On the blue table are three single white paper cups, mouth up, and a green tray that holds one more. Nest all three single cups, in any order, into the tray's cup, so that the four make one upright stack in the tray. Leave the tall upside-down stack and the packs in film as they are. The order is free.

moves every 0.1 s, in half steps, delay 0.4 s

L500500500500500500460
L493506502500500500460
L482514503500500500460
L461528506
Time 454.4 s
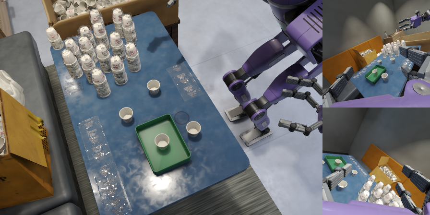C558 R489659465444507417421465550128e554674592 L582667352406507533534514593128e693715370

L440542509
L424552512500500500460
L417554514500500500477
L410554516500498497500
L409552517500496494500
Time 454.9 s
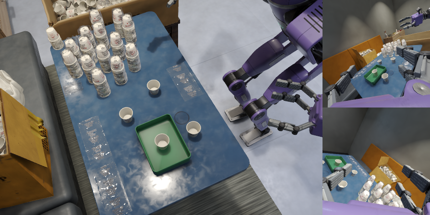C558 R489659465444507417421465550128e554674592 L573673353406507534534514593098e690717369

L408550519499494489500
L407548520499492483500
L405544522498492480500
L404540523498490477500
L404538523499490476500e423408411
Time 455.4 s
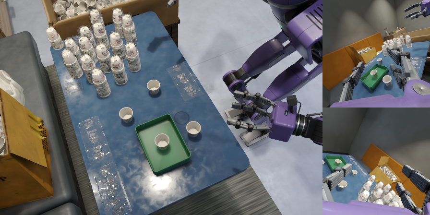C558 R489659465444507417421465551128e554674592 L549688357406510532533512593076e680718359

L404536526498490475500e398436426
L406532525498488475500e383460443
L412524520498488475500e380468456
L418520519499488476500e378484470
L419518521499488476500e373522489
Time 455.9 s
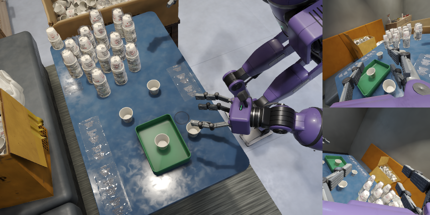C558 R489659465444507417421465551128e554674592 L522699364408530525528507596076e660698337

L418518522499490476500e363544507
L411520527499490473500e351532515
L403520531498488472500e343514524
L401518534498488472500
L401518534499488473500
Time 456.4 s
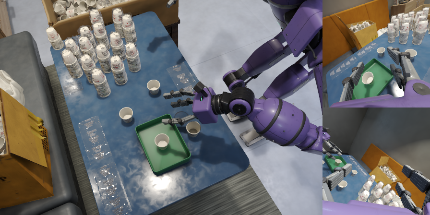C558 R489659465444507417421465551128e554674592 L498705371415551515519502598076e626699331

L403522533499488473500
L408528534498490475500
L423532529498490477500
L439536522500490479500
L460532513500492482500
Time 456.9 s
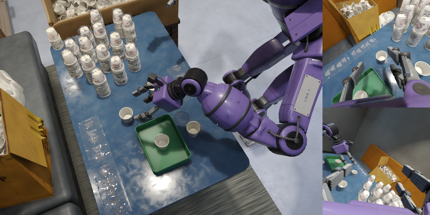C558 R489659465444507417421465551128e554674592 L471711379430571506509500600076e585700342

L478526507500492484500
L490514502499494492500
L496504502500498497500
hold
hold
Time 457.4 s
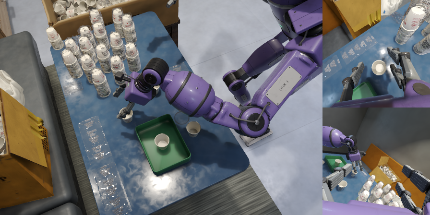C558 R489659465444507417421465551128e554674592 L457720385445584501501500600076e565696355

L502512501
L503524500
L502532501
L502532501500500500473
L502528501
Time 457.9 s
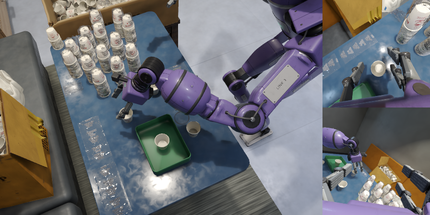C558 R489659465444507417421465550128e554674592 L456721385447585500500500600076e564696356

L500520500
hold
L500502500
hold
hold
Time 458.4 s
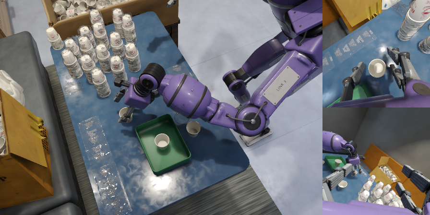C558 R489659465444507417421465550128e554674592 L457729385447585500500500600062e565700356

L500484500
L503466497
L511440491500498500500
L521426481
L541428464500494500500
L563446448498492499500
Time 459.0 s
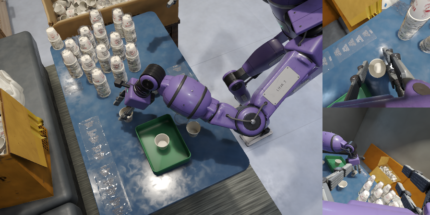C558 R489659465444507417421465550128e554674592 L457727385447584500500500600049e565698355

L576470436498490499500
L581490430501490498500
L582500428501490498500
L580504431501490498500
L569508441501490498500
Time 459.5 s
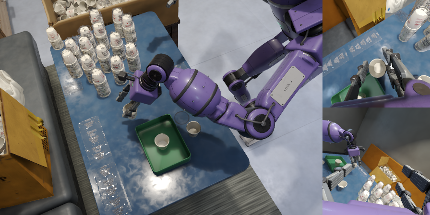C558 R489659465444507417421465550128e554674592 L468710376446584497495501600049e574692345

L557512451498490499500e561504478
L537516469498492499500e540506487
L520518483
L506512492501498498500
hold
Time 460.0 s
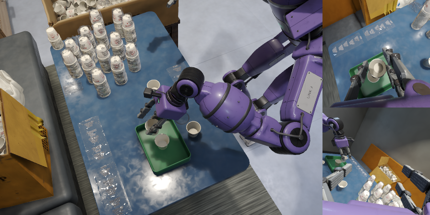C558 R489659465444507417421465550128e554674592 L488710358447584492485500599049e595692334

L500500500
hold
L500502500
L501512498
L501522498
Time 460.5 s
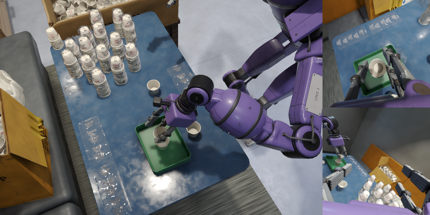C558 R489659465444507417421465550128e554674592 L492713354447585491482500598049e598692333

L500532500
L500538500
L500540500
L500532500500500500527
L500524500
L500516500
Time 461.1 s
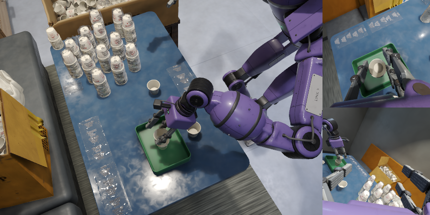C558 R489659465444507417421465550128e554674592 L492718354448585491483500598049e600695334

L500508500
hold
hold
hold
L502488501
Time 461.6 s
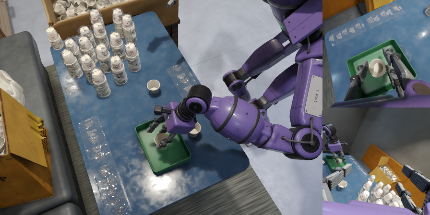C558 R489659465444507417421465550128e554674592 L493725354448585491482500598062e601698334

L506474502
L519458508
L538452517
L560460528500502497500
L580478536501504493500
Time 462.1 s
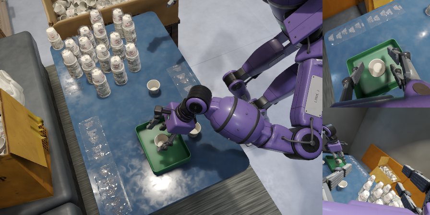C558 R489659465444507417421465550128e554674592 L493724354448585491482500598076e601696334

L584494537501504493500
L580508536501504493500
L566518530502504491500
L550524522502504494500
L531526513502504494500
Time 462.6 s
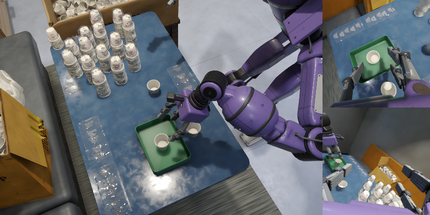C558 R489659465444507417421465550128e554674592 L508714361449586492484500599076e611690330

L513524506
hold
hold
hold
hold
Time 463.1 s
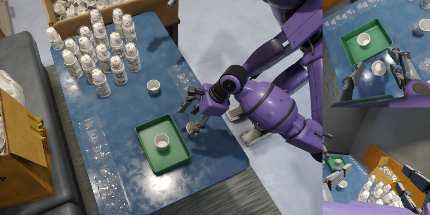C558 R489659465444507417421465550128e554674592 L522719367453588494488500599076e619690329

L500512500
L500524500
L500534500
L500536500500500500473
L500528500
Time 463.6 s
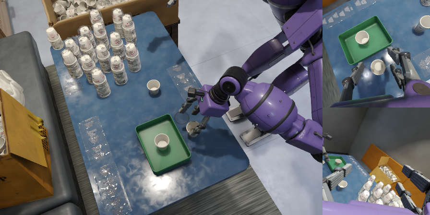C558 R489659465444507417421465550128e554674592 L522721367454589494488500599076e619691329

L500518500
L500508500
hold
hold
hold
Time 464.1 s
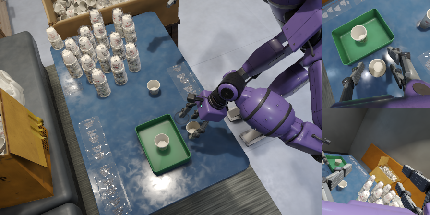C558 R489659465444507417421465550128e554674592 L522729367454589494488500599075e621694330

hold
L500500500500500500497
L500500500500500500496
L500500500500500500509
hold
L500498500500500500490
L500486500
L498470499500500500510
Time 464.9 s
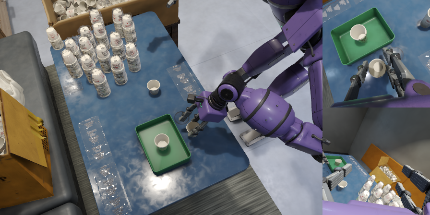C558 R489659465444507417421465550128e554674592 L522729367454589494488500599049e621694330

L490444497
L478424489500498500500
L456424478500496500497
L434436470500496500491
L418462464
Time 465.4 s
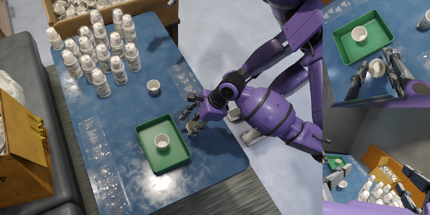C558 R489659465444507417421465550128e554674592 L522725367454589494488500599048e619691329

L412486462500496500500
L420502464
L435510471499496502500
L459514481
L478516489499498502500
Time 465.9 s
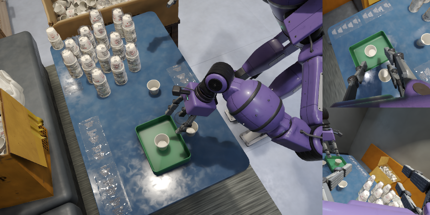C558 R489659465444507417421465551128e554674592 L505709360455589494485500599051e601688331

L491512495499498502500
hold
hold
L513500506499500502527
L528500513
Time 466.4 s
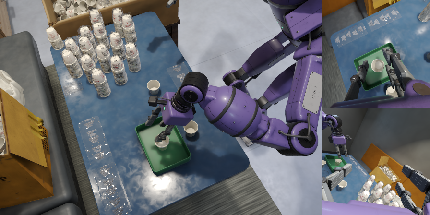C558 R489659465444507417421465550128e554674592 L492711354455589492483500598049e594689334

L552500526
L571502537
L582506543501502498500
L585512546
L571526537501502498500
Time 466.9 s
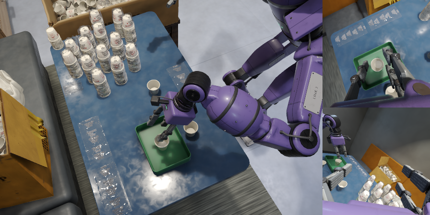C558 R489659465444507417421465550128e554674592 L497712356454588491482500598055e599689332

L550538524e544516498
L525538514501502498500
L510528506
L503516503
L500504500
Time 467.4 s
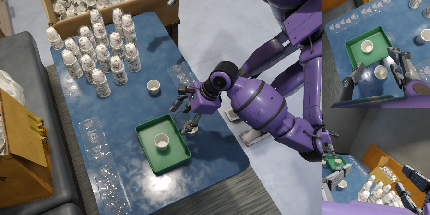C558 R489659465444507417421465550128e554674592 L517716367454588492483500599076e614690329

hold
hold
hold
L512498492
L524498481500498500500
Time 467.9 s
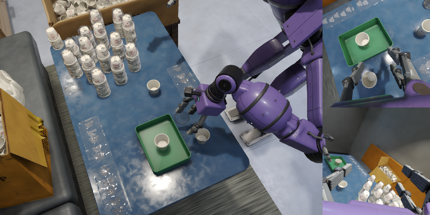C558 R489659465444507417421465550128e554674592 L519721368454589493484500599076e616692330

L539502470
L545504465498496499500
L539506470
L524506481501498498500
L512504492
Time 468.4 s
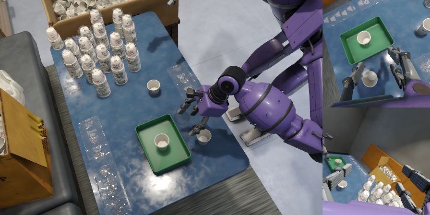C558 R489659465444507417421465550128e554674592 L523720365454588492483500599076e623689328

hold
hold
hold
L501510498
L504522495
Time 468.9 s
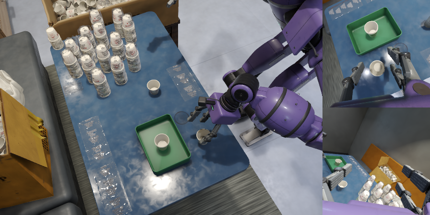C558 R489659465444507417421465550128e554674592 L530721360455589492481500598076e632685327

L503530497
L501530498500500500473
L500524500
L500516500
L500508500
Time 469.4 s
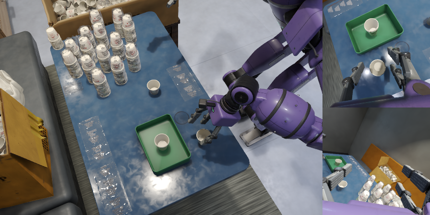C558 R489659465444507417421465550128e554674592 L531725359455589492481500598076e633687328

hold
hold
L500488500
L500472500500500500497
L493450499500500500496
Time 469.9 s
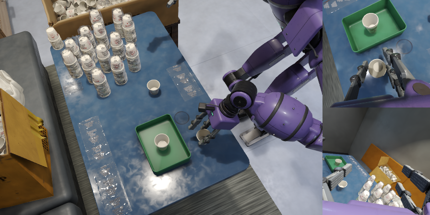C558 R489659465444507417421465550128e554674592 L531729359455589492481500598050e634689328

L481432497500500500509
L460426495
L438432492
L420456489
L407478486499500502490
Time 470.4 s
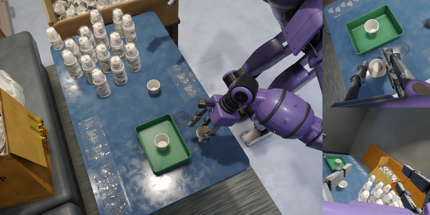C558 R489659465444507417421465551128e554674592 L529719359455589492481500598049e630684327

L404492486
L408500488
L423508489
L438512492
L460514495499502502505
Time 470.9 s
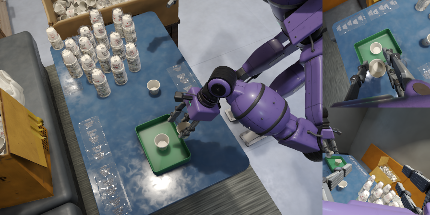C558 R489659465444507417421465551128e554674592 L507708356456589492482500598049e606686330

L480516496
L494510498500500503505
hold
L500502500
hold
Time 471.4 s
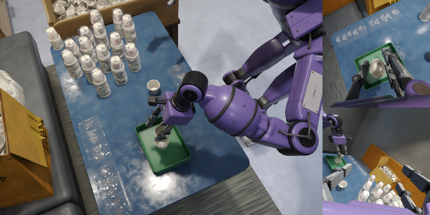C558 R489659465444507417421465551128e554674592 L492711354456589492483500598043e593688334

hold
hold
L500498513500500500527
L495498530
L492500556
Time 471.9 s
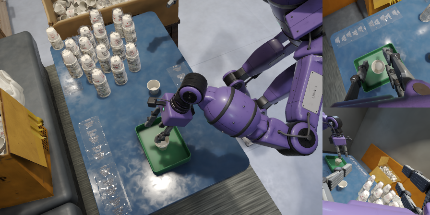C558 R489659465444507417421465550128e554674592 L492712354455589492482500598049e594689334

L488502579
L486500593500506500500
L484500602500512500500
L484500605499514502500
L484500605500518503500
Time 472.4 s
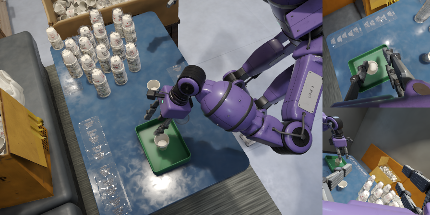C558 R489659465444507417421465550128e554674592 L491712365455589492482500598061e588690337

L484500605500520503500
L484500605502520501500
L486506603502522501500
L486512596502522504500
L488526576502520504500
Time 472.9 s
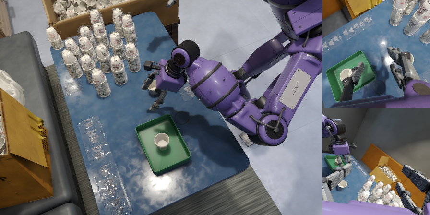C558 R489659465444507417421465551128e554674592 L486712394453588498497501600076e574693346

L493534554502516501500
L497534529502512501500
L498526512500510503500
L500514503
hold
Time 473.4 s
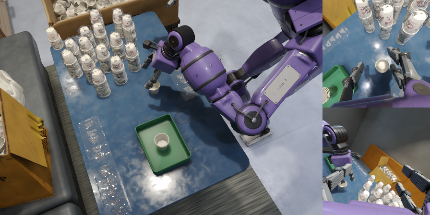C558 R489659465444507417421465551128e554674592 L483717417452587507515500599076e564697355

hold
L501512498
L501524498
L500532500
L500534500500500500473
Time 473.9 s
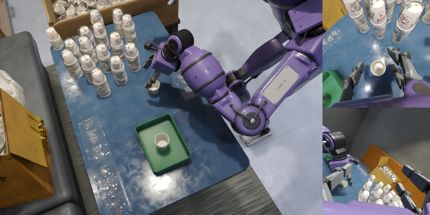C558 R489659465444507417421465550128e554674592 L483720419451587509519500598076e566699356

L500528500
L500518500
hold
hold
L500500500
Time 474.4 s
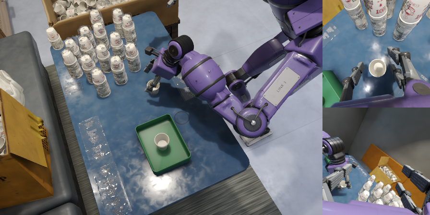C558 R489659465444507417421465550128e554674592 L483728419451587510519500598075e568703356

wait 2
L500486500
L501468498
L502444491
L501426483500500500497
L504422464500500500496
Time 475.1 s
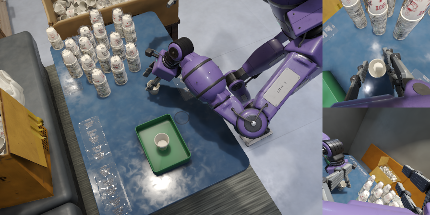C558 R489659465444507417421465550128e554674592 L483729419451587510519500598049e568703356

L506434450500500500490
L506460453
L504482464
L503496481498500499510
L501500493
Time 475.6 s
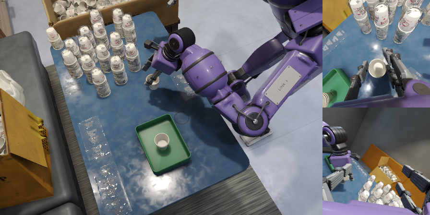C558 R489659465444507417421465550128e554674592 L484712413451587509519500598049e567694351

hold
L500500500500500500505
hold
hold
hold
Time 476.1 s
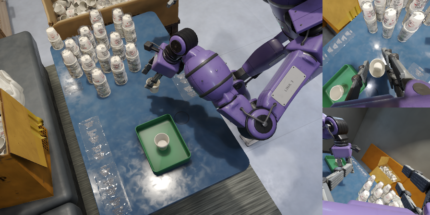C558 R489659465444507417421465550128e554674592 L485708406451587509520500598043e570692349

hold
hold
L493508505500498500527
L486522507
L489542504500496500500
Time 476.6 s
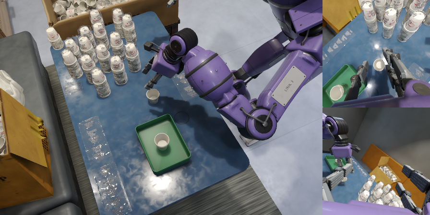C558 R489659465444507417421465550128e554674592 L485708407451587509520500598049e570692349

L494554500500492500500
L499546502502492501500
L500532503502494501500
L500516500
hold
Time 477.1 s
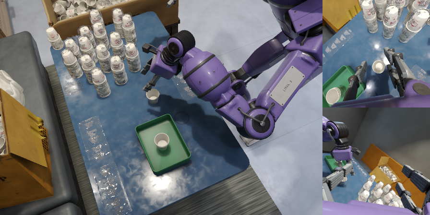C558 R489659465444507417421465550128e554674592 L483715407451587508517500599072e570696350

hold
hold
L500510500
L498522499
L498534499
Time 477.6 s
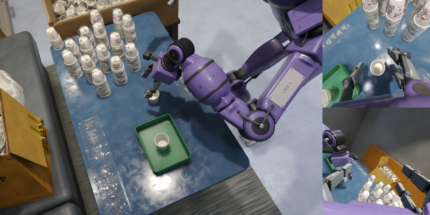C558 R489659465444507417421465550128e554674592 L483720408451587507513500599076e571699350

L500536500500500500473
L503530500
L500518500
L500508500
hold
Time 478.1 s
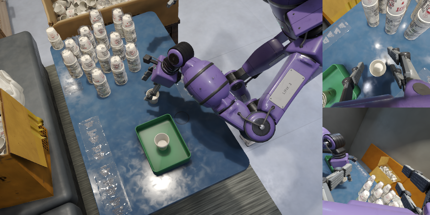C558 R489659465444507417421465550128e554674592 L482727407451587507513500599076e573702351

hold
L500500500
hold
hold
L500486500
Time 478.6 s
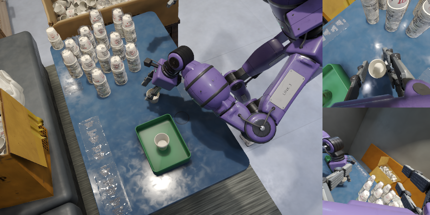C558 R489659465444507417421465550128e554674592 L483729407451587507513500599049e573703351

L501468498
L502442491
L503426481e487468494
L506422465
L509436452
L509460452
L507482464
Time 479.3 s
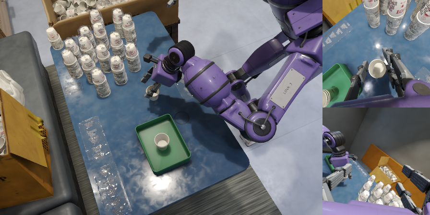C558 R489659465444507417421465550128e554674592 L483718405450587507513500599049e571698350

L501494480
hold
hold
hold
L503500487500496500500
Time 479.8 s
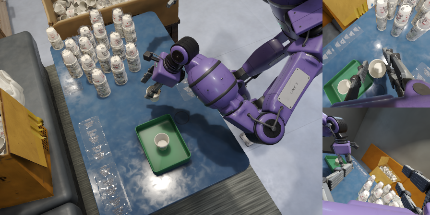C558 R489659465444507417421465550128e554674592 L485708395451587507513500599049e575692345

L506498471500490500500
L510496448500488500500
L513496429500486500500
L516496414500484500500
L518496405500484500500
L519500403498484499500
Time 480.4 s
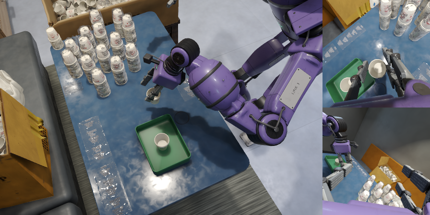C558 R489659465444507417421465550128e554674592 L486707391450587505509500600049e578691342

L517504409498484499500
L512508424500486500500
L512512439500486500500
L508514462499486502500
L503514479499488502500
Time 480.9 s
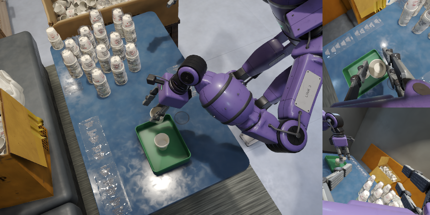C558 R489659465444507417421465550128e554674592 L490707366451587497494500600049e591688335

L502510491
hold
L500500500
hold
L499502502
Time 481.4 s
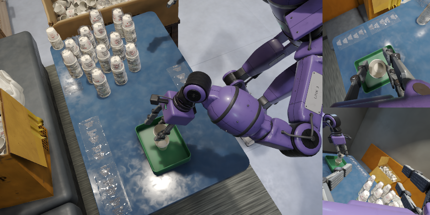C558 R489659465444507417421465550128e554674592 L492710354451587491482500598049e596689333

L498510499
L500522497
L500534497
L500540500
L500540503
L499534502500500500527
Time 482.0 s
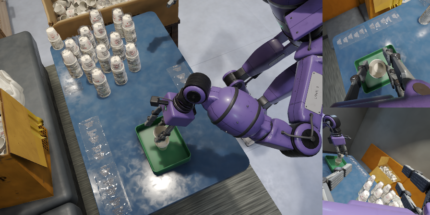C558 R489659465444507417421465550128e554675592 L492712354451587491482500598049e597690333

L500526500
L500516500
L500508500
hold
hold
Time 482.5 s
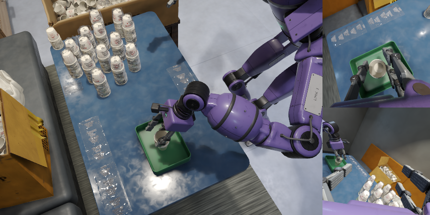C558 R489659465444507417421465550128e554675592 L492722354451587491482500598049e599694334

hold
L500486500500500500540
L501466498500500500540
L504438495500500500540
L511418491500500500540
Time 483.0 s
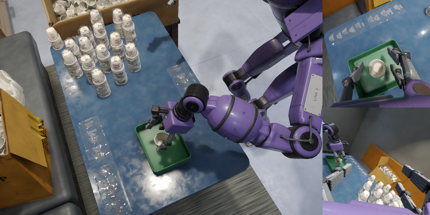C558 R489659465444507417421465550128e554675592 L492723354451587491482500598076e599694334

L525412474500500500540
L539418460500500500537
L545438454
L542458457
L531474466
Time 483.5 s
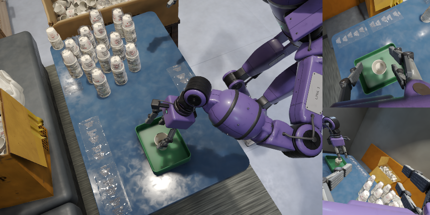C558 R489659465444507417421465550128e554675592 L494709352451586491482500598099e599686331

L519486477
L509494489
hold
hold
hold
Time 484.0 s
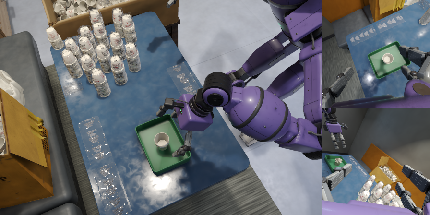C558 R489659465444507417421465550128e554675592 L504695341450586491482500598128e609678328

hold
hold
hold
hold
hold
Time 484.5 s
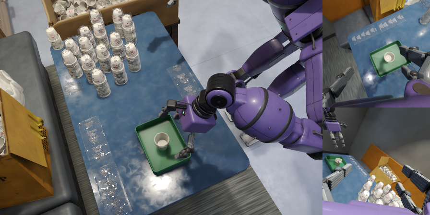C558 R489659465444507417421465550128e554675592 L505695340451587491482500598128e609678328

hold
hold
hold
hold
hold
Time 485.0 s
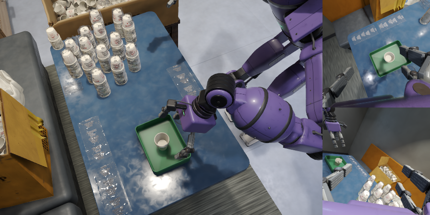C558 R489659465444507417421465550128e554675592 L505695340451587491482500598128e609678328

done
